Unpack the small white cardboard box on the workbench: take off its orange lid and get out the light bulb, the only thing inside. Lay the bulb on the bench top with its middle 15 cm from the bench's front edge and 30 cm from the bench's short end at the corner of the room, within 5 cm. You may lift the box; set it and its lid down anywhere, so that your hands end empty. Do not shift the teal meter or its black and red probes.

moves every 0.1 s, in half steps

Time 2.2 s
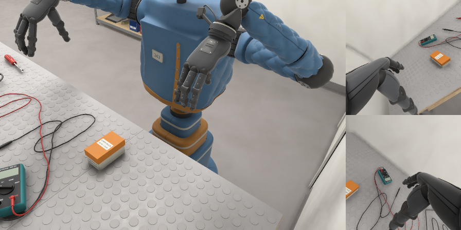C539 R419586429500600500438500422096t517487622i529606624m506607625r482607621e407570515 L521596392500600500563500578096t517513622i529394623m506393625r482393621e604588411

R501498504 L501496504
L499498504
L493502503498506498500
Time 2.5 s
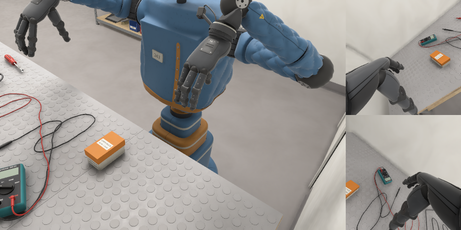C539 R419586429500600500438500422096t517487622i529606624m506607625r482607621e407570515 L521596392500600500563500578096t517513622i529394623m506393625r482393621e604589411

L482508501495516497500
L471516499495524493500
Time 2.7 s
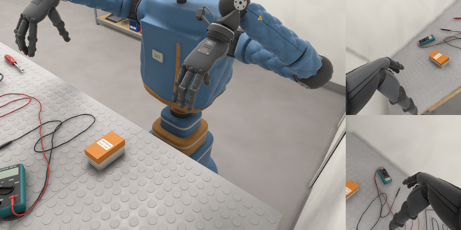C539 R419586429500600500438500422096t517487622i529606624m506607625r482607621e407570515 L520597392501600499567500574096t517513622i529394623m506393625r482393621e603589410

L461524499492532491500
L451530501488540492500
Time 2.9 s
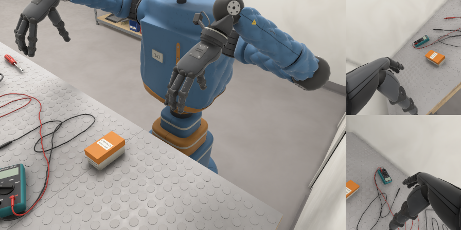C539 R419586429500600500438500422096t517487622i529606624m506607625r482607621e407570515 L516600392504600496575500566096t517513622i529394623m506393625r482393621e600589409

L443538503486548490500e462524481
L436544504484554491500e455530478
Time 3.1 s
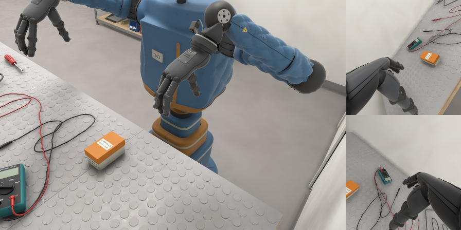C539 R419586429500600500438500422096t517487622i529606624m506607625r482607621e407570515 L509604391507599489586499551096t517513622i529394623m506393625r482393621e596592407

L430550505482558493500e455534480
L426556508481560495500e454536482
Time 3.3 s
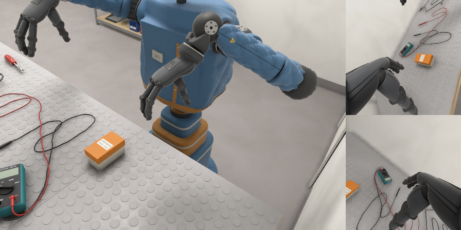C539 R418586429500600500437500422096t517487622i529606624m506607625r482607621e407570515 L502610391507598482595499530096t517513622i529394623m506393625r482393621e592595405

L425558512479560498500e452540485
L426560516478560500500e451546487
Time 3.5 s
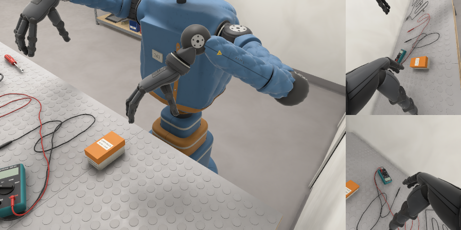C539 R419586429500600500438500422096t517487622i529606624m506607625r482607621e407570515 L493617392503596473600499507096t517513622i529394623m506393625r482393621e587600403

L426560518476560503500e453548491
L429560522476556504500e458550494
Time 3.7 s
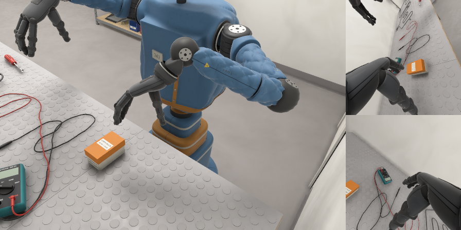C539 R419586429500600500438500422096t517487622i529606624m506607625r482607621e407570515 L484624393495593465599499484096t517513622i529394623m506393625r482393621e582605402

L435556524477552508500e463550499
L442550525480546510500e470550502
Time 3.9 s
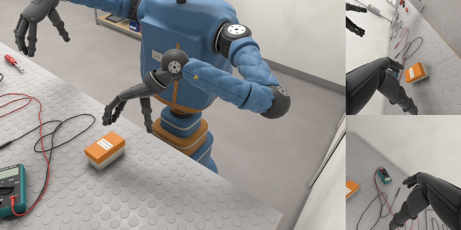C539 R418586429500600500438500422096t517487622i529606624m506607625r482607621e407570515 L476631395485590459593500465096t517513622i529394623m506393625r482393621e578610402

L450542524481538510500e470544504
L458536524483532509500e472536503
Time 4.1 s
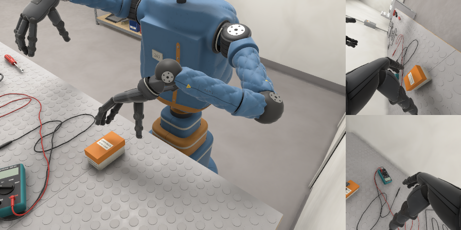C539 R419586429500600500438500422096t517487622i529606624m506607625r482607621e407570515 L470635398475586456587500451096t517513622i529394623m506393625r482393621e575615402

L467528520487526508500e480532504
L477520517491518506500
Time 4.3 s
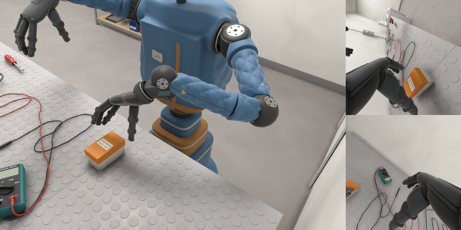C539 R418586429500600500437500422096t517487622i529606624m506607625r482607621e407570515 L466639400468583455581500442096t517513622i529394623m506393625r482393621e573619402

L486510511495510505500
L495502507496504503500
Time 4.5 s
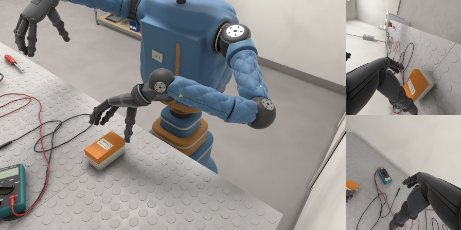C539 R418586429500600500438500422096t517487622i529606624m506607625r482607621e407570515 L464640401464581454579500439096t517513622i529394623m506393625r482393621e572620403

hold
L500498502500500500500
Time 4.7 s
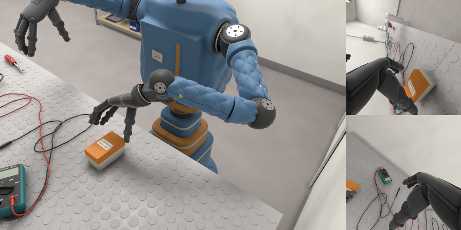C539 R419586429500600500438500422096t517487622i529606624m506607625r482607621e407570515 L464641401464581454579500438096t517513622i529394623m506393625r482393621e572620403

hold
hold
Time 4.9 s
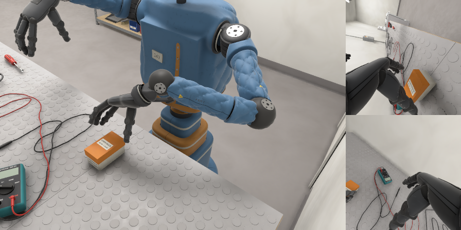C539 R418586429500600500438500422096t517487622i529606624m506607625r482607621e407570515 L464641401464581454579500438096t517513622i529394623m506393625r482393621e572620403

hold
L501496504
L503494506
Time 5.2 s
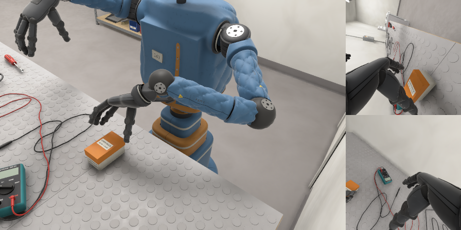C539 R419586429500600500438500422096t517487622i529606624m506607625r482607621e407570515 L464640401464581454579500438096t517513622i529394623m506393625r482393621e572620403

hold
hold
hold
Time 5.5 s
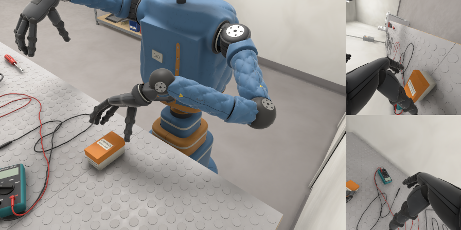C539 R419586429500600500438500422096t517487622i529606624m506607625r482607621e407570515 L464640401464581454579500438096t517513622i529394623m506393625r482393621e572620403

L498512500t500497501i500503501m500504500r500504500
L494526499t500491502i499509501m500509500r501510500
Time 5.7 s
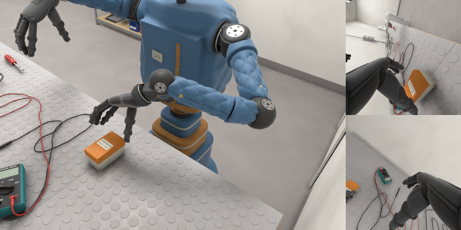C539 R419586429500600500438500422096t517487622i529606624m506607625r482607621e407570515 L464641401464581454579500438096t517512622i529395624m506394625r482394621e572621403

L494538499t500489501i499511501m500512500r501512500
L494540499t500493501i500505500m500505500r500505500
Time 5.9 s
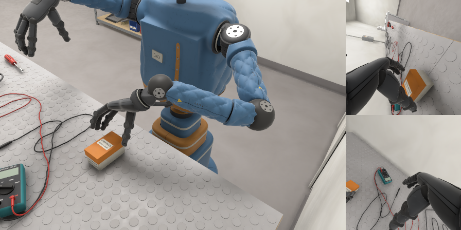C539 R418586429500600500438500422096t517487622i529606624m506607625r482607621e407570515 L463646401464581454579500438086t517504624i528403625m506402625r483402621e572623403

L494534499t500496500i500504500m500505500r500504500
L496522499t500497500m500501500
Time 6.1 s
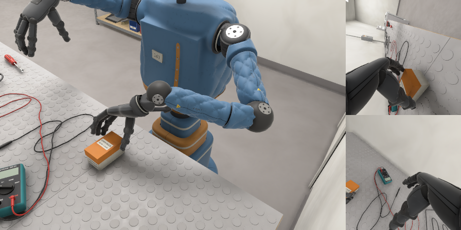C539 R419586429500600500438500422096t517487622i529606624m506607625r482607621e407570515 L462650400464581454579500438081t517502624i528405625m506404625r483404621e572625404

L498510500t500489501i500507501m500504500
L500500502t500499500i500501500m500501500r500501500
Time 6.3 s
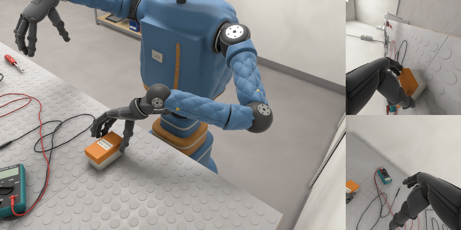C539 R419586429500600500438500422096t517487622i529606624m506607625r482607621e407570515 L462652400464581454579500438075t517498624i528408625m506406625r483406621e572625404

Lt500492500i500505500m500504500
Lt500504499i500498499m500501500
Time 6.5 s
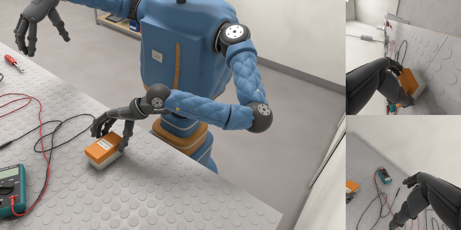C539 R419586429500600500438500422096t517487622i529606624m506607625r482607621e407570515 L462652400464581454579500438071t517496624i528410625m506407625r483406621e572625404

Lt500502499i500500499m500502500r500503500
Lt500497500i500505500m500507500r501508500
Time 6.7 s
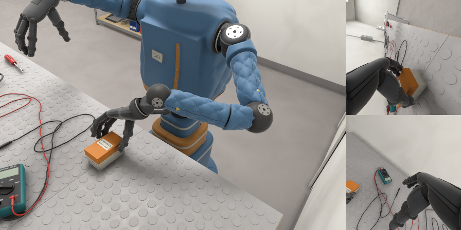C539 R419586429500600500438500422096t517487622i529606624m506607625r482607621e407570515 L462652400464581454579500438072t517497624i528409625m506408625r483407621e572625404

Lt500490500i499511500m500512500r501512500
Lt500495500i500503500m500501500r501506500
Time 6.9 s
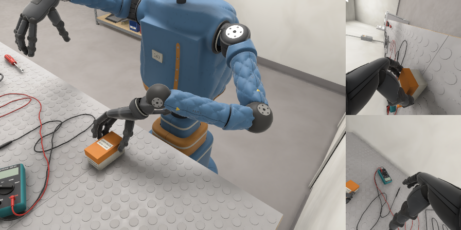C539 R419586429500600500438500422096t517487622i529606624m506607625r482607621e407570515 L462652400464581454579500438061t517492624i527415625m506415625r484414621e572625404

Lt500501500i500501500m500501500r500501500
Lt500499500i500502500m500501500r500504500
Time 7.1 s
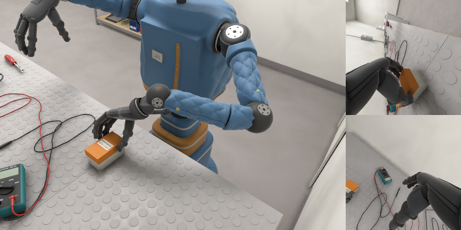C539 R419586429500600500438500422096t517487622i529606624m506607625r482607621e407570515 L462652400464581454579500438061t517492624i527415625m506414625r484416621e572625404

Lt500494500i500505500m500504500r500504500
Lt500492500i500505500
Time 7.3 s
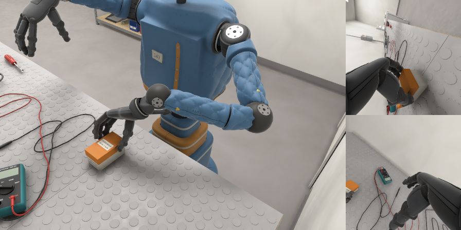C539 R418586429500600500438500422096t517487622i529606624m506607625r482607621e407570515 L462652400464581454579500438058t517491624i527417625m506416625r484419621e572625404

Lt500492500i500505500m500503500r500503500
Lm500504500r500503500
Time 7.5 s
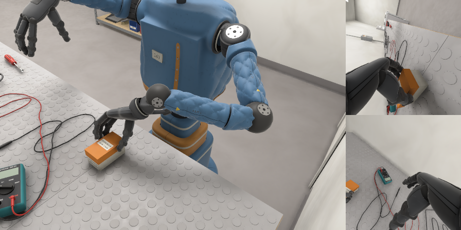C539 R418586429500600500438500422096t517487622i529606624m506607625r482607621e407570515 L462652400464581454579500438057t517490624i527417625m506416625r484420621e572625404

hold
hold
L500480502m500503499
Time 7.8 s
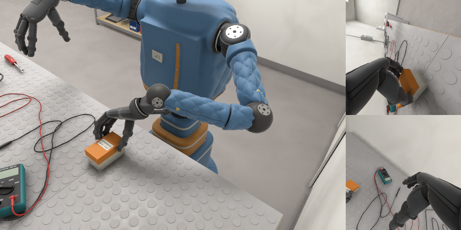C539 R418586429500600500438500422096t517487622i529606624m506607625r482607621e407570515 L462652400464581454579500438057t517491624i527418625m506417625r485423621e572625404

L500462502
L504450499500502500500
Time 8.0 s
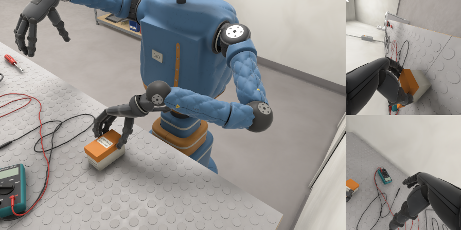C539 R419586429500600500438500422096t517487622i529606624m506607625r482607621e407570515 L462648400464581454579500438057t517491624i527418625m506417625r485423621e571624404

L515450493
L540468472500504500500
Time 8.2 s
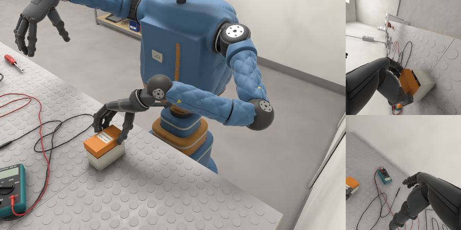C539 R418586429500600500438500422096t517487622i529606624m506607625r482607621e407570515 L463642399463581454578500438057t517491624i527418625m506417625r485423621e572621403

L564490451500508500500
L578500440500510500500
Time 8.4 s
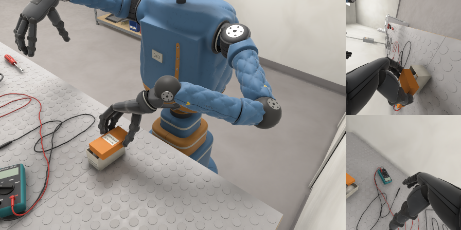C539 R418586429500600500438500422096t517487622i529606624m506607625r482607621e407570515 L470641394462581455576500435057t517491624i527418625m506417625r485423621e578620404

L580504440500510500500
L577508443500510500500
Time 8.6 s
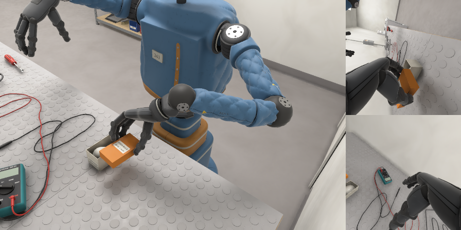C539 R419586429500600500438500422096t517487622i529606624m506607625r482607621e407570515 L479642387460581457574500432057t517491624i527418625m506417625r485423621e586619405

L573516443500508498500
L568532449
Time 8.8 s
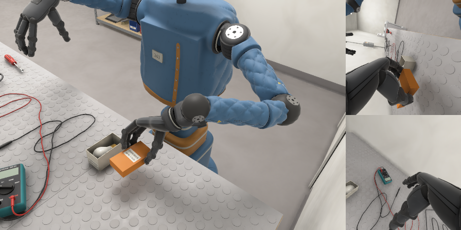C539 R419586429500600500438500422096t517487622i529606624m506607625r482607621e407570515 L487644380459581458571500430057t517491624i527418625m506417625r485423621e592619407

L561548456
L541552470
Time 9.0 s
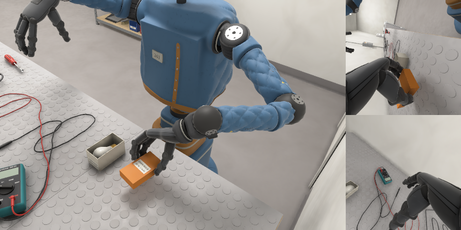C539 R419586429500600500438500422096t517487622i529606624m506607625r482607621e407570515 L494650375459581459571500429057t517491624i527418625m506417625r485423621e596620409

L522548486e509508506
L507536497
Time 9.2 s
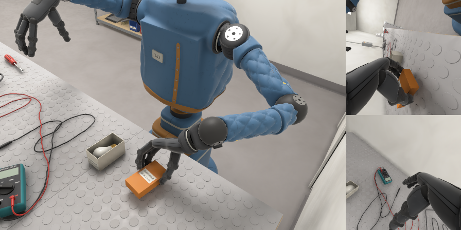C539 R419586429500600500438500422096t517487622i529606624m506607625r482607621e407570515 L497655373459581459571500430057t517491624i527418625m506417625r485423621e598621410

L502524502t502492500
L499516504
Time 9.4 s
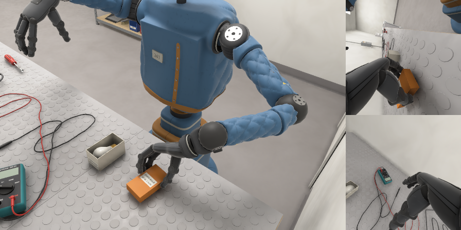C539 R419586429500600500438500422096t517487622i529606624m506607625r482607621e407570515 L497659372459581458571500430057t517491624i527418625m506417625r485423621e598621410

L498510502
L500504502
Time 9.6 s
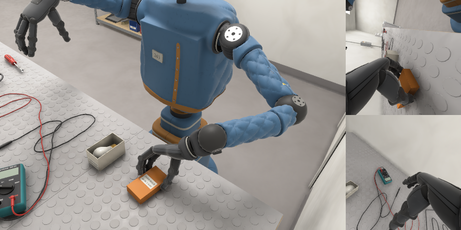C539 R419586429500600500438500422096t517487622i529606624m506607625r482607621e407570515 L497660372459581458571500430057t518491624i527418625m506417625r485423621e598622410

L501500504
hold
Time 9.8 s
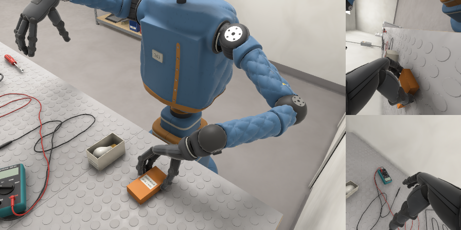C539 R419586429500600500438500422096t517487622i529606624m506607625r482607621e407570515 L497660372459581458571500430058t518491624i527418625m506417625r485423621e598622410

hold
Lt500496500i500502500m500501500
Lt501500500i500500501m500501500
Lt500501500i500499500m500499500r500499500
Lt500501500i500498500m500498500r500498500
Lt500502500i500497500m500497500r500497500
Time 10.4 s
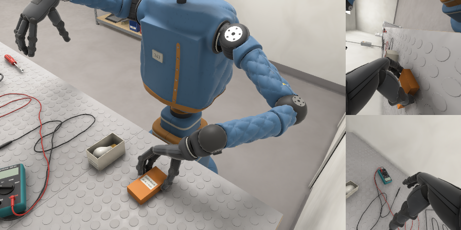C539 R419586429500600500438500422096t517487622i529606624m506607625r482607621e407570515 L497660372459581458571500430060t518493624i527417625m506416625r485422621e598622410

Lt500503500i500496500m500497500r500496500
Lt500508500i501488500m500492500r499488500
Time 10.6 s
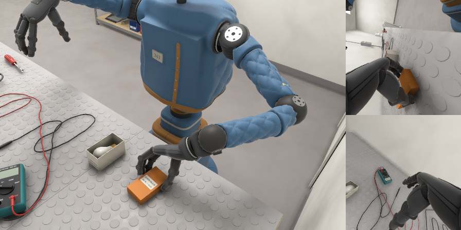C539 R419586429500600500438500422096t517487622i529606624m506607625r482607621e407570515 L497660372459581458571500430062t518494624i527417625m506414625r484420621e598622410

Lt500506500i501487499r499487500
Lt499503500i501487499
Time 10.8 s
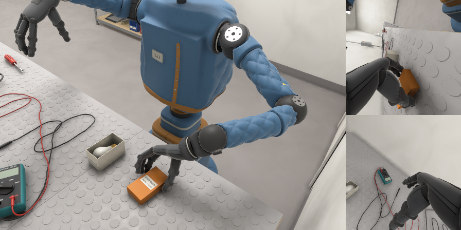C539 R419586429500600500438500422096t517487622i529606624m506607625r482607621e407570515 L497660372459581458571500430074t517499624i528409625m506409625r484411621e598622410

Li501491499
L499490504
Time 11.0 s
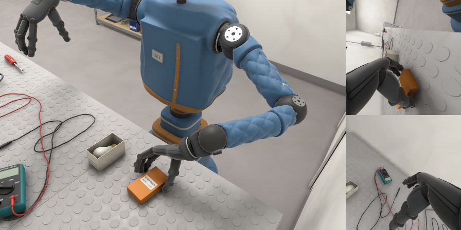C539 R419586429500600500438500422096t517487622i529606624m506607625r482607621e407570515 L497660372459581458571500430077t517499624i528404625m506407625r483407621e598622410

L499472504i500497499
L492454512496500503500i500503500
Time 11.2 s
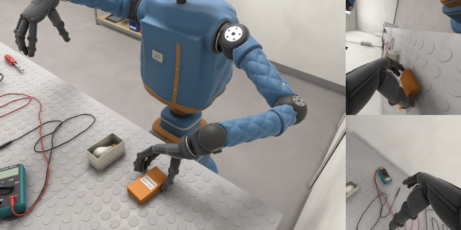C539 R419586429500600500438500422096t517487622i529606624m506607625r482607621e407570515 L497658372459581458571500430079t517499624i528401624m506407625r483407621e598621410

L481444528495498505500i499506501
L465442543493494505500
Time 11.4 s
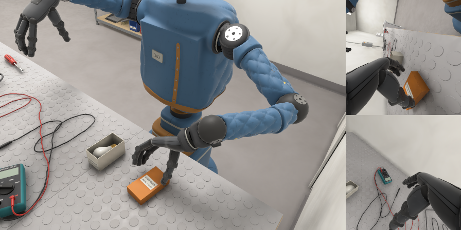C539 R419586429500600500438500422096t517487622i529606624m506607625r482607621e407570515 L495652375458580457572500430077t517499624i528404624m506407625r483407621e598620410

L454448556491494508500
L448464567491494508500i500501500
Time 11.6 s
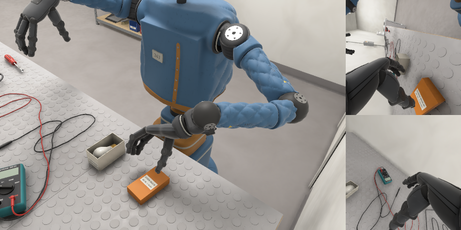C539 R419586429500600500438500422096t517487622i529606624m506607625r482607621e407570515 L490646381457577453573500432076t517499624i528407625m506407625r483407621e597619409

L444478570491494508500
L440490572491494508500
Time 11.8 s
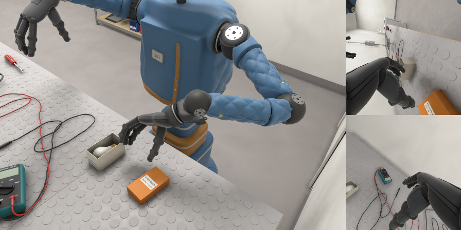C539 R419586429500600500438500422096t517487622i529606624m506607625r482607621e407570515 L484644388456574449575499434076t517499624i528407625m506407625r483407621e595620408

L441498574491496508500
L444498570493496507500e451520491
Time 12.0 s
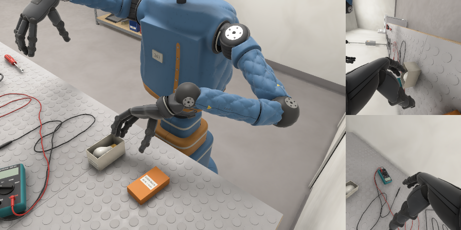C539 R419586429500600500438500422096t517487622i529606624m506607625r482607621e407570515 L477644396455571446576499435076t517499624i528407625m506407625r483407621e590622407

L452498560495496505500
L462496548495496505500
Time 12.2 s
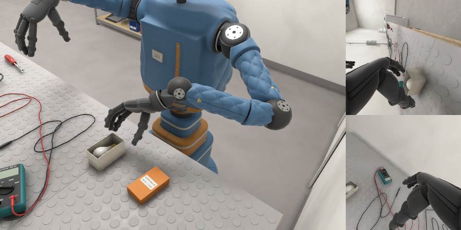C539 R419586429500600500438500422096t517487622i529606624m506607625r482607621e407570515 L471644402455569444578499437076t517499624i528407625m506407625r483407621e585624406

L474500535497498505500
L486498521496500503500
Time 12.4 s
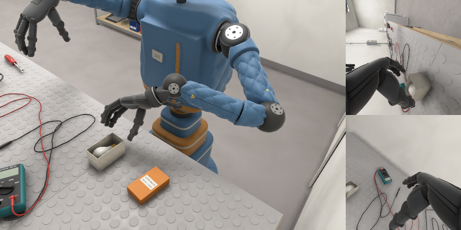C539 R418586429500600500438500422096t517487622i529606624m506607625r482607621e407570515 L468644406454568442578500438076t517499624i528407625m506407625r483407621e581627406

L496496509498500500500
hold
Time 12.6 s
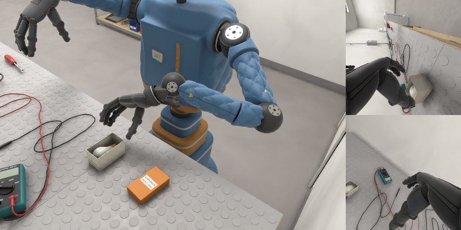C539 R418586429500600500438500422096t517487622i529606624m506607625r482607621e407570515 L467644407454567442578500438076t517499624i528407625m506407625r483407621e580627406

L500498502
hold
hold
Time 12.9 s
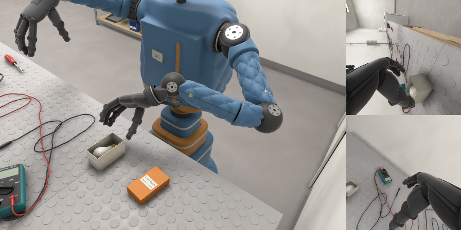C539 R419586429500600500438500422096t517487622i529606624m506607625r482607621e407570515 L467644407454567442578500438076t517499624i528407625m506407625r483407621e580627406

L498516498
L495536493500502500500
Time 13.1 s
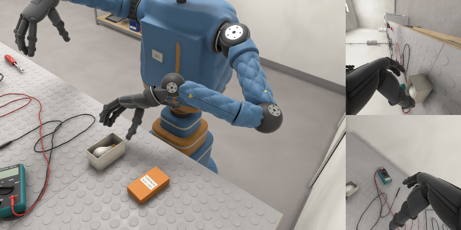C539 R418586429500600500437500422096t517487622i529606624m506607625r482607621e407570515 L467645406454567442578500438076t517499624i528407625m506407625r483407621e580628406

L492552487
L489556486
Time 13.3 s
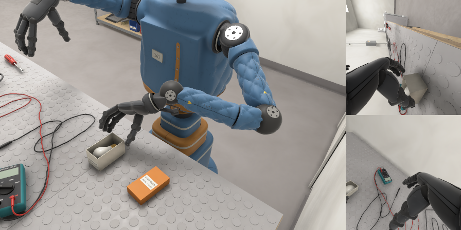C539 R418586429500600500438500422096t517487622i529606624m506607625r482607621e407570515 L466651405454567442578500437076t517499624i528407625m506407625r483407621e580630407

L492548487
L495532493500502500500
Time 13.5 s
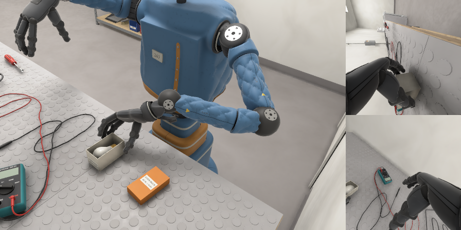C539 R418586429500600500438500422096t517487622i529606624m506607625r482607621e407570515 L465657403454567442578500437076t517499624i528407625m506407625r483407621e580632408

L498514498
hold
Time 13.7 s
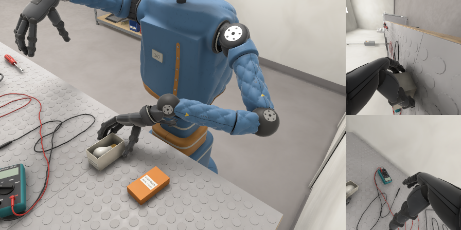C539 R419586429500600500438500422096t517487622i529606624m506607625r482607621e407570515 L464659402453567443577500436076t517499624i528407625m506407625r483407621e580633408

L502498502
hold
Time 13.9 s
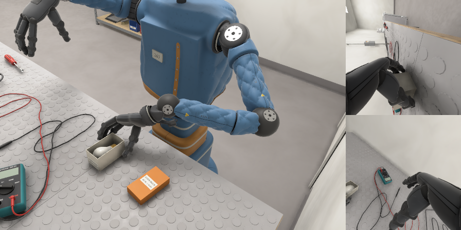C539 R419586429500600500438500422096t517487622i529606624m506607625r482607621e407570515 L464659402453567443577500436076t517499624i528407625m506407625r483407621e580633408

Li500502500m500503500r500503500
Lt500494500i499508500m500508500r501508500
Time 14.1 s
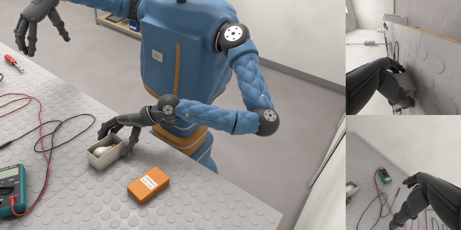C539 R419586429500600500438500422096t517487622i529606624m506607625r482607621e407570515 L465660402453567443577500436075t517499624i528408625m506408625r483407621e580633408

Lt500490500i499511500m500512500r501512500
Li499511500m500512500r501512500
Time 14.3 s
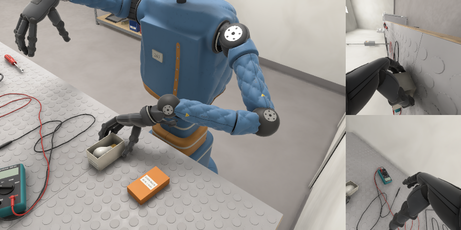C539 R419586429500600500438500422096t517487622i529606624m506607625r482607621e407570515 L465660402453567443577500436063t517494624i527414625m506415625r484415621e580633408

Lt500491500i499511500m500510500r501510500
Lt500491500i500505500m500505500r500505500
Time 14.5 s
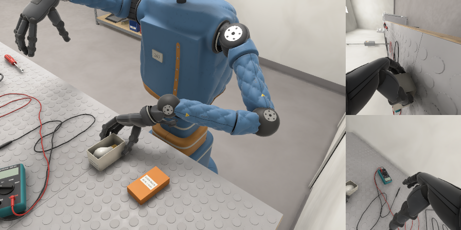C539 R419586429500600500438500422096t517487622i529606624m506607625r482607621e407570515 L465660402453567443577500436053t517491624i526421625m506421625r485421621e580633408

Lt500502500i500500499m500501500r500501500
Lt500495499i500502499m500501499r500501500
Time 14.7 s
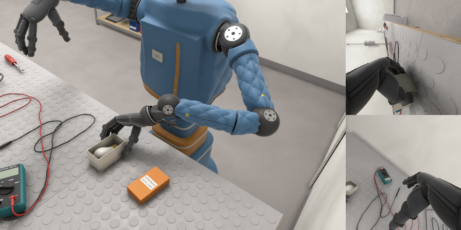C539 R419586429500600500438500422096t517487622i529606624m506607625r482607621e407570515 L465659402453567443577500436054t517492624i526421624m506421625r485422621e580633408

Lt501487499i500507499m500504499r500502500
Lt501481498i499510499m500505499
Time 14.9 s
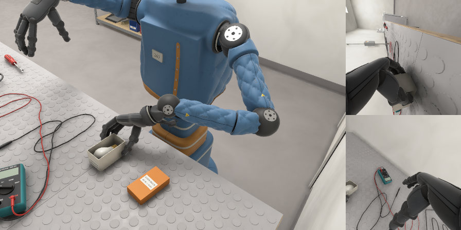C539 R419586429500600500438500422096t517487622i529606624m506607625r482607621e407570515 L465660402453567443577500436051t517490624i526422624m506422625r485422621e580633408

Lt501483498r500503499
Lt501481498i499512499m500508499
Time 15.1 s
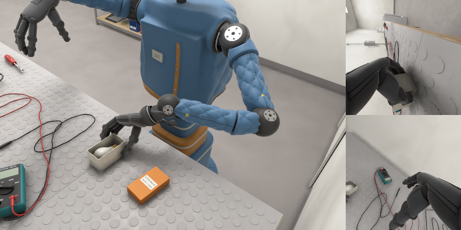C539 R419586429500600500438500422096t517487622i529606624m506607625r482607621e407570515 L465660402453567443577500436050t517489624i526423624m506422625r485422621e580633408

hold
hold
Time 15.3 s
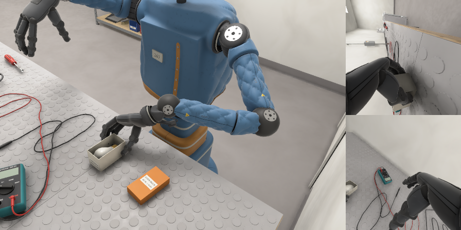C539 R419586429500600500438500422096t517487622i529606624m506607625r482607621e407570515 L465660402453567443577500436050t517489624i526423625m506423625r485422621e580633408

hold
L502476502497500496500
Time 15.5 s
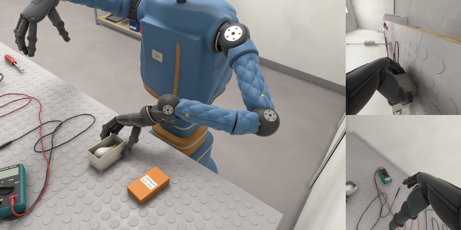C539 R419586429500600500438500422096t517487622i529606624m506607625r482607621e407570515 L465659402454567443577499436050t517489624i526423625m506423625r485423621e580633408

L506454499494502489500
L515440491490506481500
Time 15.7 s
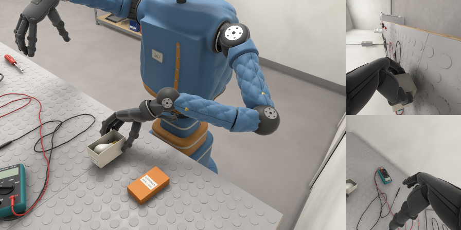C539 R419586429500600500438500422096t517487622i529606624m506607625r482607621e407570515 L466653402456568441576493435050t517489624i526423625m506423625r485423621e579630407

L529438480489506474500
L547450467486506470500
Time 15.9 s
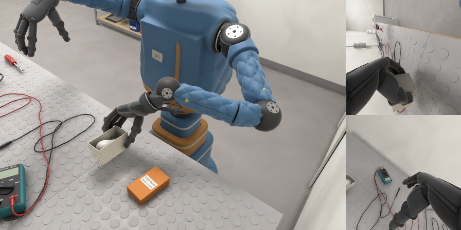C539 R418586429500600500438500422096t517487622i529606624m506607625r482607621e407570515 L470647398462570439573482434050t517489624i526423625m506423625r485423621e578624405

L557466459486506468500
L563474456486506468500
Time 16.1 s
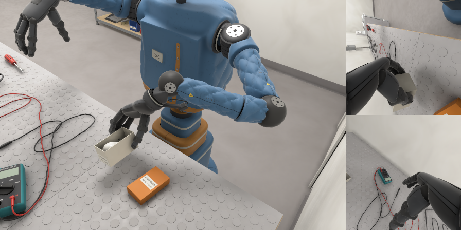C539 R419586429500600500438500422096t517487622i529606624m506607625r482607621e407570515 L477644393469570436568470434050t517489624i526423625m506423625r485423621e579619403

L564476453486508468500
L566480451486508468500
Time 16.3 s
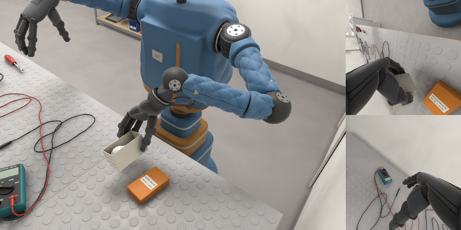C539 R419586429500600500438500422096t517487622i529606624m506607625r482607621e407570515 L484642388475570433562458433050t517489624i526423625m506423625r485423621e581615403

L568486450486506468500
L570490450485506466500
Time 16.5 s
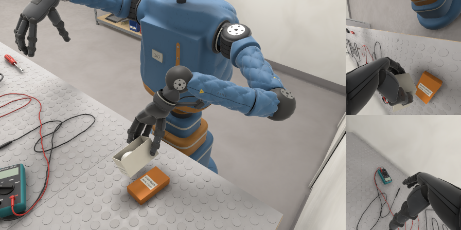C539 R419586429500600500438500422096t517487622i529606624m506607625r482607621e407570515 L492641382482569430554447435050t517489624i526423625m506423625r485423621e584612403

L572492448485506466500
L572492448486506468500
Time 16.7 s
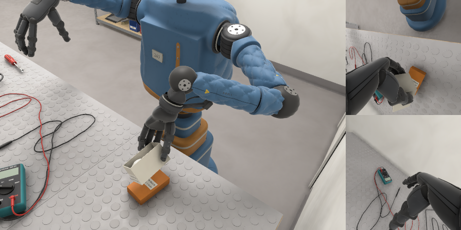C539 R419586429500600500438500422096t517487622i529606624m506607625r482607621e407570515 L501640375489567427545437436050t517489624i526423625m506423625r485423621e585610403

L572494448486506468500
L572492448484506468500e517482503
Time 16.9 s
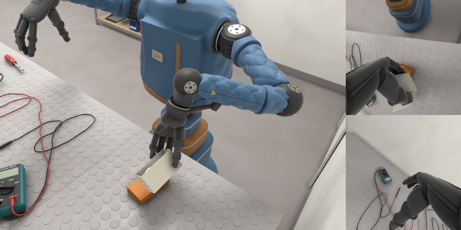C539 R419586429500600500438500422096t517487622i529606624m506607625r482607621e407570515 L509640369495564423535429439050t517489624i526423625m506423625r485423621e588608404

L568494450484506468500e511486502
L555500459485506466500e502492500
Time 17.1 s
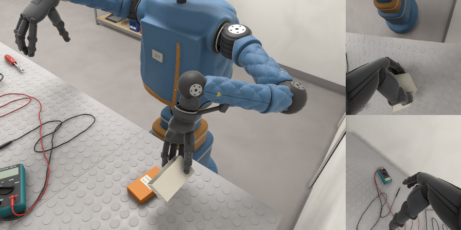C539 R419586429500600500437500422096t517487622i529606624m506607625r482607621e407570515 L517640363500559420524422442050t517489624i526423625m506423625r485423621e590606404

L541510472485506466500
L522520486484506468500
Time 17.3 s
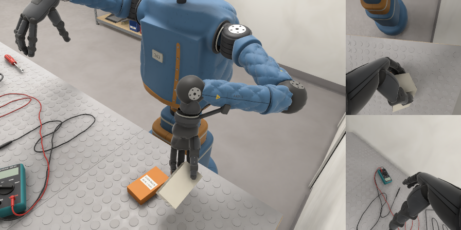C539 R419586429500600500438500422096t517487622i529606624m506607625r482607621e407570515 L521641360506554416512416446050t517489624i526423625m506423625r485423621e589606404

L506526497484508468500
L500528502486508470500
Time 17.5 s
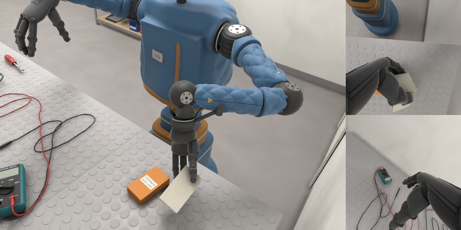C539 R419586429500600500438500422096t517487622i529606624m506607625r482607621e407570515 L521644359509549413500413451050t517489624i526423625m506423625r485423621e587607403

L500526502489506476500
L500518502490504481500
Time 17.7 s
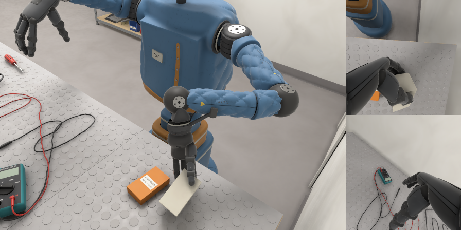C539 R419586429500600500438500422096t517487622i529606624m506607625r482607621e407570515 L521647359511545411491411455050t517489624i526423625m506423625r485423621e584608403

L501510504493502487500
hold
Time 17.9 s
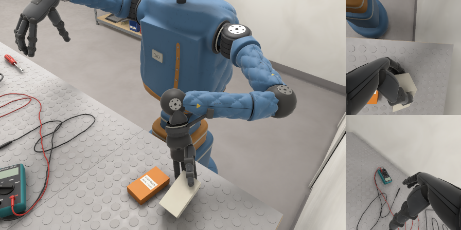C539 R419586429500600500438500422096t517487622i529606624m506607625r482607621e407570515 L521649359512542410487411456050t517489624i526423625m506423625r485423621e583609402

hold
L498496502
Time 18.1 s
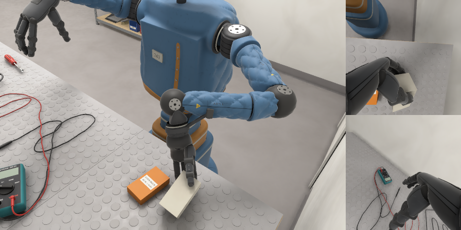C539 R419586429500600500438500422096t517487622i529606624m506607625r482607621e407570515 L521648359512542410488411456050t517489624i526423625m506423625r485423621e583609402

hold
L498496502498500498500
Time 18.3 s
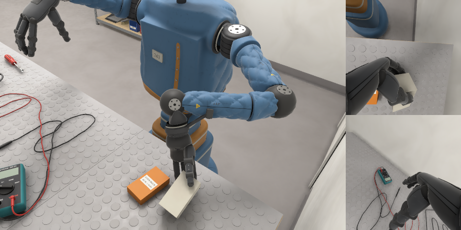C539 R419586429500600500438500422096t517487622i529606624m506607625r482607621e407570515 L521648359512542410488411456050t517489624i526423625m506423625r485423621e582609402

L499498504495502495500
L497498505492506489500
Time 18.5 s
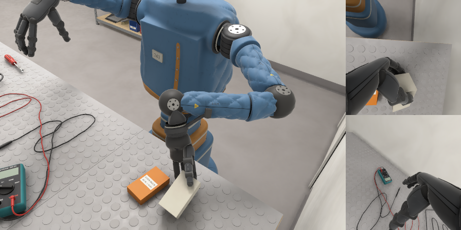C539 R419586429500600500438500422096t517487622i529606624m506607625r482607621e407570515 L521649359512540409484410459050t517489624i526423625m506423625r485423621e582609402

L494498503487510484500
L495498505484510481500
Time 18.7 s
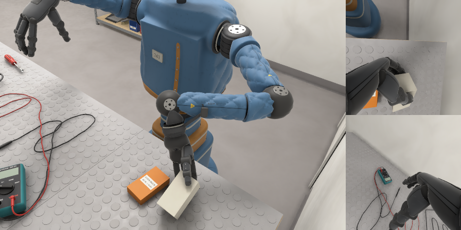C539 R419586429500600500437500422096t517487622i529606624m506607625r482607621e407570515 L520649359511534407477410464050t517489624i526423625m506423625r485423621e580609402

L495500505484512479500
L493500505484512481500
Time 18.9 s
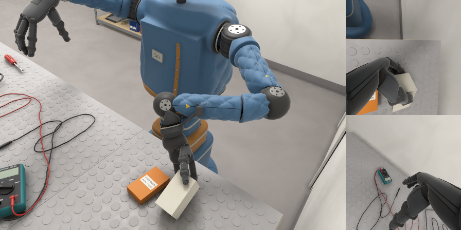C539 R419586429500600500438500422096t517487622i529606624m506607625r482607621e407570515 L520649359509527404468410471050t517489624i526423625m506423625r485423621e578610402

L493498505484510481500
L493496505484512479500
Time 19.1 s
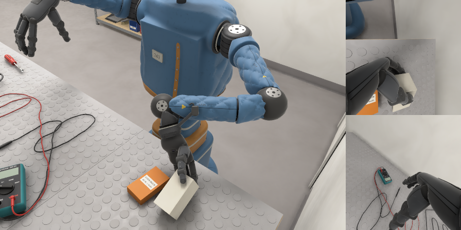C539 R419586429500600500438500422096t517487622i529606624m506607625r482607621e407570515 L519649359507521402460411478050t517489624i526423625m506423625r485423621e577610401

L493494505482512481500
L495494507482512481500
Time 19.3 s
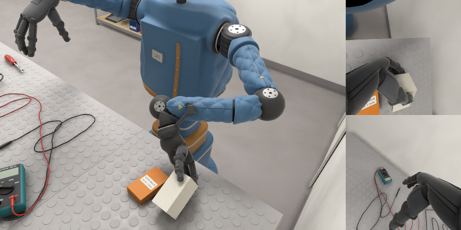C539 R419586429500600500438500422096t517487622i529606624m506607625r482607621e407570515 L518648360504513401452413486050t517489624i526423625m506423625r485423621e575611401

L495494507484512481500
L495494507486510480500
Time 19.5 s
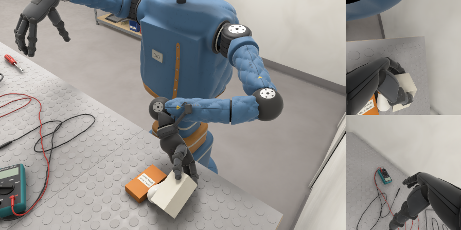C539 R419586429500600500438500422096t517487622i529606624m506607625r482607621e407570515 L517647360500507400445417494050t517489624i526423625m506423625r485423621e574611401

L495496505489508486500
L497496505492506491500
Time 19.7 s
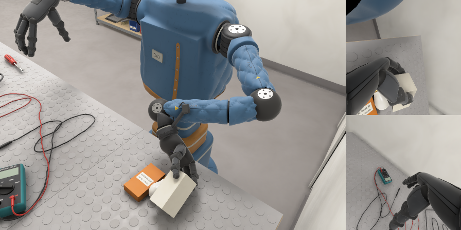C539 R419586429500600500438500422096t517487622i529606624m506607625r482607621e407570515 L517647360497504400441419498050t517489624i526423625m506423625r485423621e573611401

L499496504495504495500
hold
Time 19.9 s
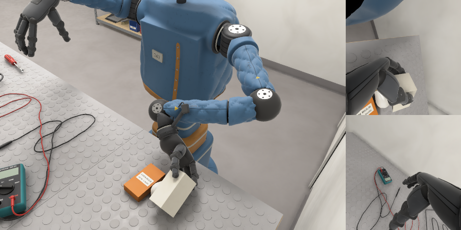C539 R419586429500600500438500422096t517487622i529606624m506607625r482607621e407570515 L516647361496502400440420500050t517489624i526423625m506423625r485423621e572611401

hold
L500496502
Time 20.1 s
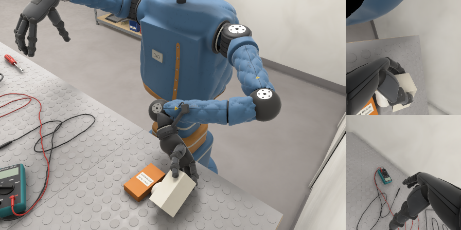C539 R419586429500600500438500422096t517487622i529606624m506607625r482607621e407570515 L516647361496502400440420500050t517489624i526423625m506423625r485423621e572611401

hold
hold
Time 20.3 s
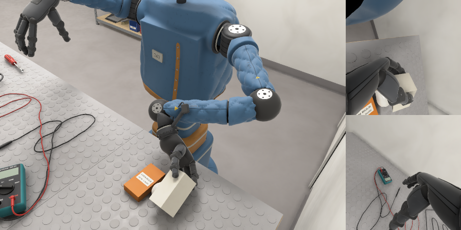C539 R419586429500600500438500422096t517487622i529606624m506607625r482607621e407570515 L516647361496503400440420500050t517489624i526423625m506423625r485423621e572611401

L511488494
L522480486
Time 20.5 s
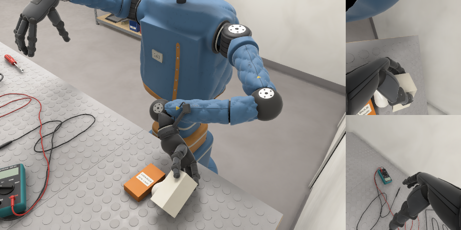C539 R418586429500600500438500422096t517487622i529606624m506607625r482607621e407570515 L518646359496502400440420500050t517489624i526423625m506423625r485423621e573611401

L525476483
L525476483
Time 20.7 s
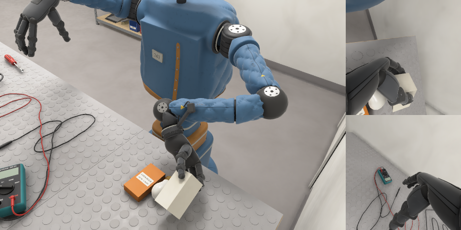C539 R419586429500600500438500422096t517487622i529606624m506607625r482607621e407570515 L521643357496503400440420500050t517489624i526423625m506423625r485423621e576609401

L523478483500498502500
L522478486503498506500
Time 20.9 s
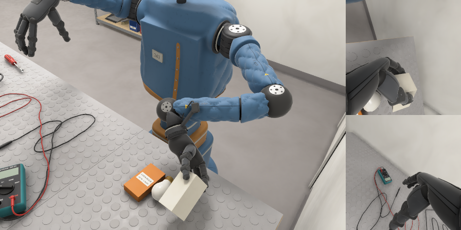C539 R419586429500600500438500422096t517487622i529606624m506607625r482607621e407570515 L523641355497503400441419499050t517489624i526423625m506423625r485423621e579608402

L513478493508496513500
L504478501512496518500
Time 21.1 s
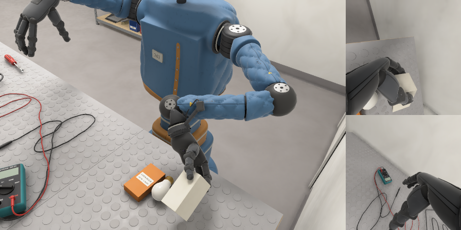C539 R419586429500600500438500422096t517487622i529606624m506607625r482607621e407570515 L524639354498507400446416495050t517489624i526423625m506423625r485423621e582607402

L500478502515494524500m500507498r500501500
L500476502515492528500e513482502
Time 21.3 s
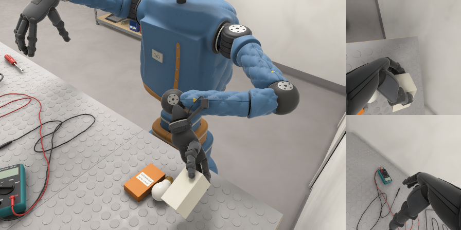C539 R419586429500600500438500422096t517487622i529606624m506607625r482607621e407570515 L524638354500513401454412489050t517489624i526423625m506423625r485422621e584606402

L502476502518492529500
L499478504518492531500
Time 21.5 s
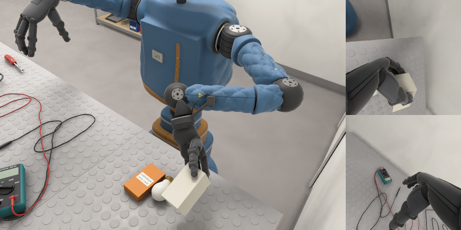C539 R419586429500600500438500422096t517487622i529606624m506607625r482607621e407570515 L525636354501518402462409483050t517489624i526423625m506423625r485422621e586603403

L483484517518492531500
L462490534518494529500
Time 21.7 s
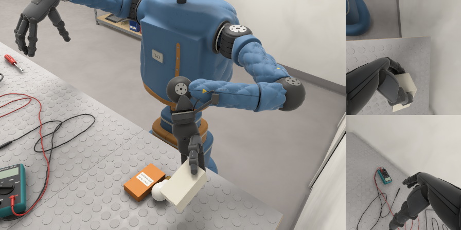C539 R419586429500600500438500422096t517487622i529606624m506607625r482607621e407570515 L522635357501527404477406474050t517489624i526423625m506423625r485422621e587603403

L449494542518494529500
L447496543518492529500
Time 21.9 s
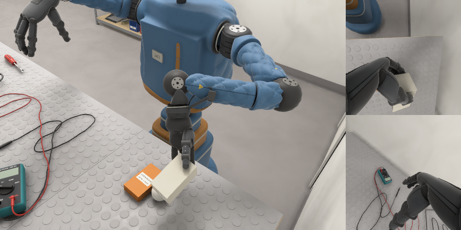C539 R419586429500600500438500422096t517487622i529606624m506607625r482607621e407570515 L516635361500534406489406467050t517489624i526424625m506423625r485422621e584603402

L447498545518492529500
L449498544518492529500
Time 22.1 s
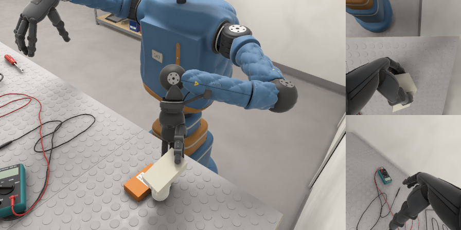C539 R419586429500600500438500422096t517487622i529606624m506607625r482607621e407570515 L510635366499540408501408460050t517489624i526423625m506423625r485422621e582603402

L449496544518494529500
L449496544518494529500
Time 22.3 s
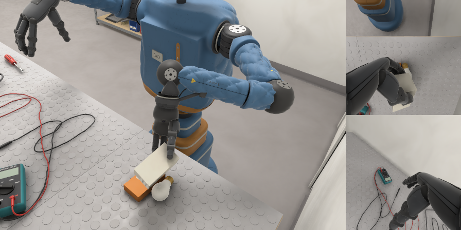C539 R419586429500600500438500422096t517487622i529606624m506607625r482607621e407570515 L504635371496546411512412454050t517489624i526423625m506423625r485422621e579604401

L447498545518492531500
L447498543518492529500
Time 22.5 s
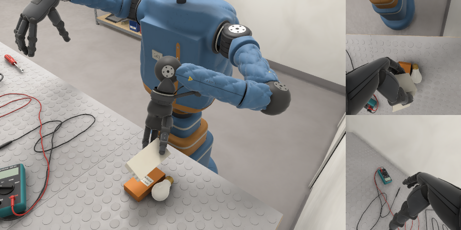C539 R419586429500600500438500422096t517487622i529606624m506607625r482607621e407570515 L498635376494552415524418448050t517489624i526423625m506423625r485422621e577605401

L449498542518494529500e486506499
L451500542518494529500
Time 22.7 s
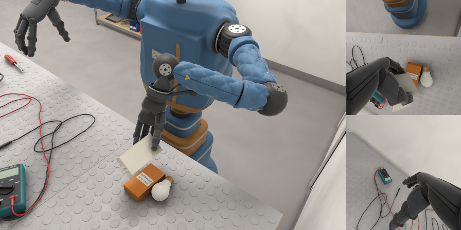C539 R418586429500600500438500422096t517487622i529606624m506607625r482607621e407570515 L492636380490557418534425444050t517489624i526423625m506423625r485422621e575606401

L453506541518494531500
L456514539518492531500
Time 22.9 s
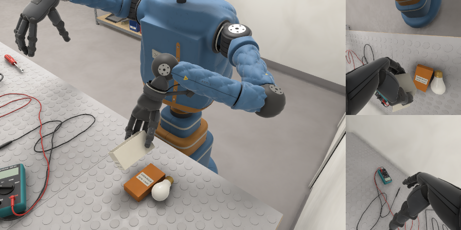C539 R419586429500600500438500422096t517487622i529606624m506607625r482607621e407570515 L487637385485561422544434440050t517489624i526423625m506423625r485422621e574608401

L460518534518492529500
L460518534516494530500
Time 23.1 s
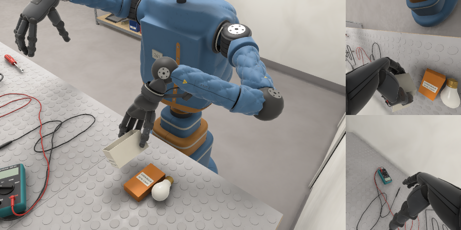C539 R418586429500600500438500422096t517487622i529606624m506607625r482607621e407570515 L482640388481564426553443437050t517489624i526423625m506423625r485422621e574611401

L460518534516494532500
L462520534518494531500
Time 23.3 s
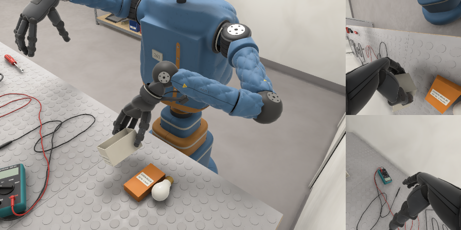C539 R418586429500600500438500422096t517487622i529606624m506607625r482607621e407570515 L477642392475566430561455435050t517489624i526423625m506423625r485422621e575614402

L462522534518492529500
L460522536518492529500
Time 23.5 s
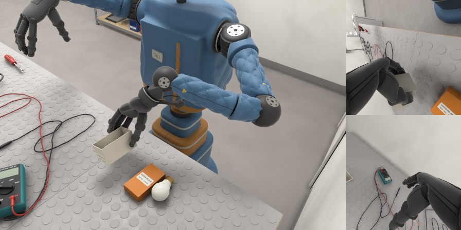C539 R419586429500600500438500422096t517487622i529606624m506607625r482607621e407570515 L473645396470568433568466434050t517489624i526424625m506423625r485422621e575618403

L460520536518494531500
L462522534518494531500
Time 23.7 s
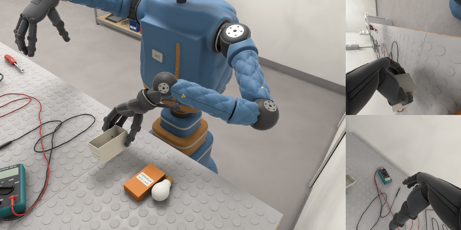C539 R418586429500600500438500422096t517487622i529606624m506607625r482607621e407570515 L468647400463569438573480434050t517489624i526424625m506423625r485422621e575622404

L470532526515494528500
L481540518513494524500
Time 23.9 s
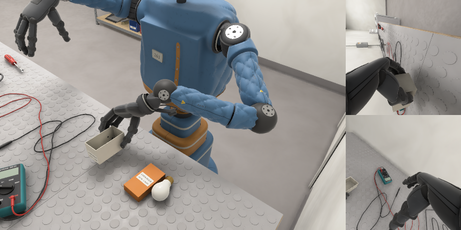C539 R418586429500600500438500422096t517487622i529606624m506607625r482607621e407570515 L465652402458569441576491435050t517489624i526423625m506423625r485422621e576627405

L492538510510496519500
L499532506506498511500
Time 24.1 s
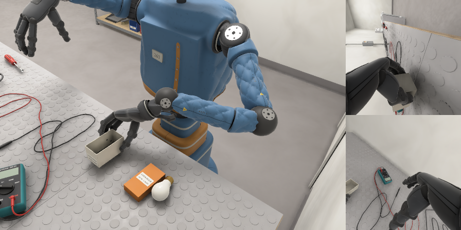C539 R419586429500600500438500422096t517487622i529606624m506607625r482607621e407570515 L464656403454568443577498436050t517489624i526424625m506423625r485422621e578631407

L501524504503500506500
L500516502
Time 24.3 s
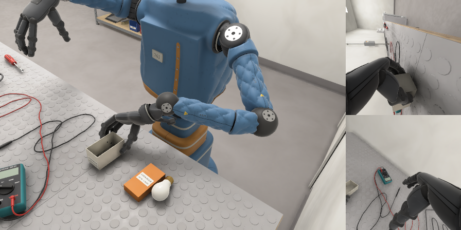C539 R419586429500600500438500422096t517487622i529606624m506607625r482607621e407570515 L464659403453568443577500436050t517489624i526424625m506423625r485422621e579633408

hold
L500500502
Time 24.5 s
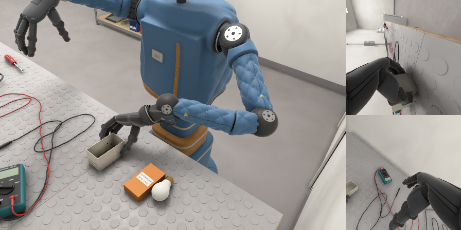C539 R419586429500600500438500422096t517487622i529606624m506607625r482607621e407570515 L464660403453568443577500436050t517489624i526424625m506423625r485422621e579633408

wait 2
Lt501485499i500509499m500505499
Lt500495500i500503500m500502500r500501500
Lt500501500i500499500m500499500r500499500
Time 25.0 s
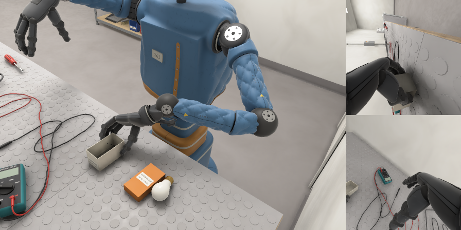C539 R419586429500600500438500422096t517487622i529606624m506607625r482607621e407570515 L464660403453568443577500436051t517490624i526423625m506423625r485422621e579633408

Lt500501500i500499500m500499500r500498500
Lt500501500i500498500m500498500r500497500
Lt500501500i500498500m500498500r500497500
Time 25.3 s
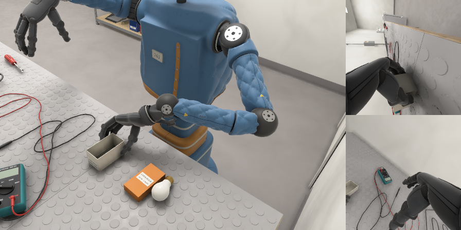C539 R419586429500600500438500422096t517487622i529606624m506607625r482607621e407570515 L464660403453568443577500436055t516492624i526421625m506421625r484421621e579633408

Lt500504500i501493500m500493500r499494500
Lt500508500i501489500m500489500r499490500
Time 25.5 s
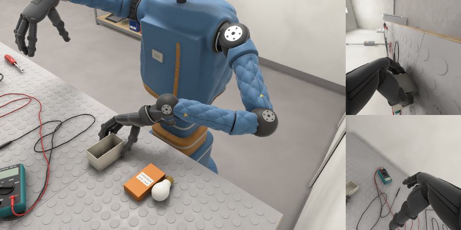C539 R419586429500600500438500422096t517487622i529606624m506607625r482607621e407570515 L464660403453568443577500436058t516493624i527419625m506419625r484418621e579633408

Lt500505500r499492500
Lt500501500
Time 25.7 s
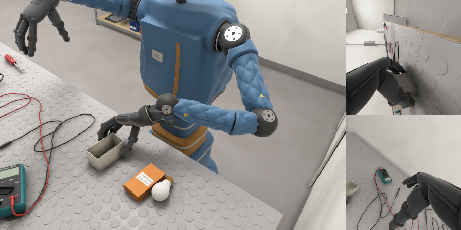C539 R419586429500600500438500422096t517487622i529606624m506607625r482607621e407570515 L464660403453568443577500436071t516498624i527411625m506411625r484411621e579633408

L503494504
L506478509502500500500
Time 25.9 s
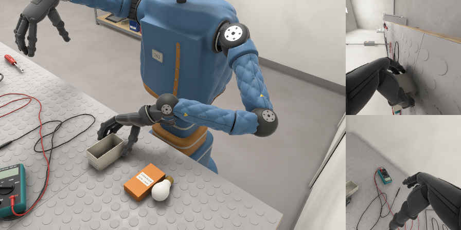C539 R419586429500600500438500422096t517487622i529606624m506607625r482607621e407570515 L464659403453568443577499436071t516498624i527410625m506410625r484410621e579633408

L511460514504500497500
L516440521509500492500
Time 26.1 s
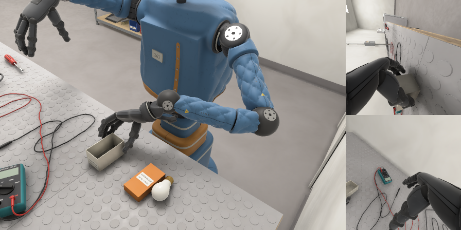C539 R419586429500600500438500422096t517487622i529606624m506607625r482607621e407570515 L465657404453569444577500436071t516497624i528410625m506410625r484410621e580631408

L519426527516498489500
L519426527521498484500
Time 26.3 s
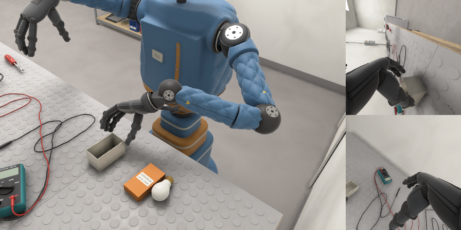C539 R419586429500600500438500422096t517487622i529606624m506607625r482607621e407570515 L467648407457574448577500437071t516497624i528410625m506410625r484410621e579627406

L519434525525500479500
L519436525526500479500
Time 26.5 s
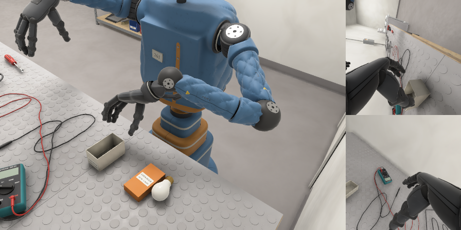C539 R419586429500600500438500422096t517487622i529606624m506607625r482607621e407570515 L470641410463582455577500437071t516497624i528410625m506410625r484410621e576622404

L517440525527500479500e471456485
L514446522525500479500
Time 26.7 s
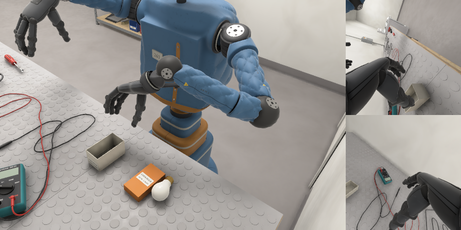C539 R418586429500600500438500422096t517487622i529606624m506607625r482607621e407570515 L472635413470588464577500437071t516497624i528410625m506410625r484410621e573618402

L514454518521500482500
L511464514516500487500
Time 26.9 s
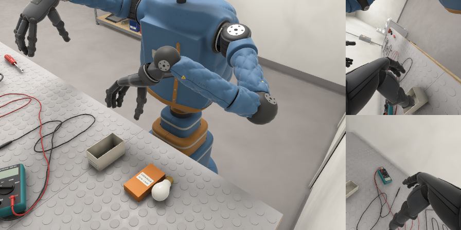C539 R418586429500600500438500422096t517487622i529606624m506607625r482607621e407570515 L474630415477593472577500437071t516497624i528410625m506410625r484410621e571614401

L508474511509498492500
L503486506506498497500
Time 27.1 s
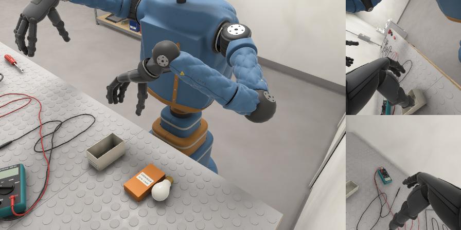C539 R418586429500600500438500422096t517487622i529606624m506607625r482607621e407570515 L475627416480595475578500437071t516497624i528410625m506410625r484410621e569612401

L501496504502500500500
hold
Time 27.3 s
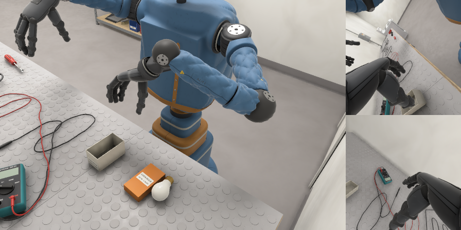C539 R419586429500600500438500422096t517487622i529606624m506607625r482607621e407570515 L475627416480595476578501437071t516497624i528410625m506410625r484410621e569612401

hold
hold
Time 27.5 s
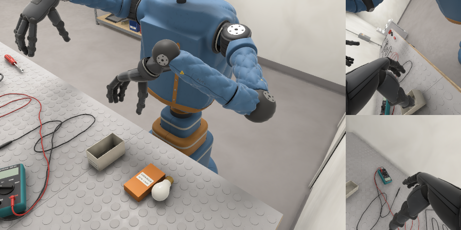C539 R419586429500600500438500422096t517487622i529606624m506607625r482607621e407570515 L475627416480595476578500437071t516497624i528410625m506410625r484410621e569612401

hold
hold
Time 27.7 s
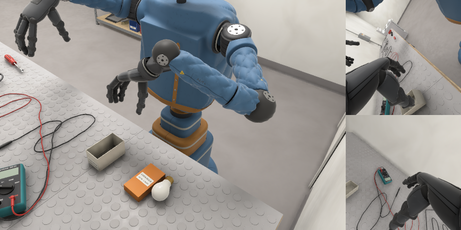C539 R419586429500600500438500422096t517487622i529606624m506607625r482607621e407570515 L475627416480595476578500437071t516497624i528410625m506410625r484410621e569612401

hold
hold
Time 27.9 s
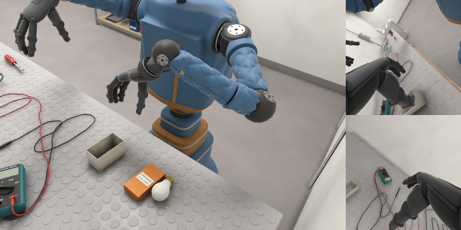C539 R418586429500600500438500422096t517487622i529606624m506607625r482607621e407570515 L475627416480595476578500437071t516497624i528410625m506410625r484410621e569612401

hold
hold
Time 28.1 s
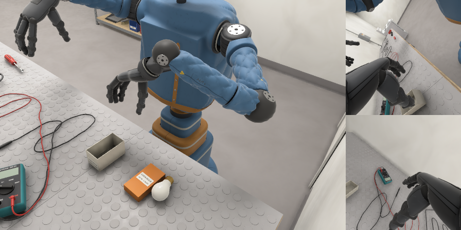C539 R418586429500600500438500422096t517487622i529606624m506607625r482607621e407570515 L475627416480595476578500437071t516497624i528410625m506410625r484410621e569612401

done
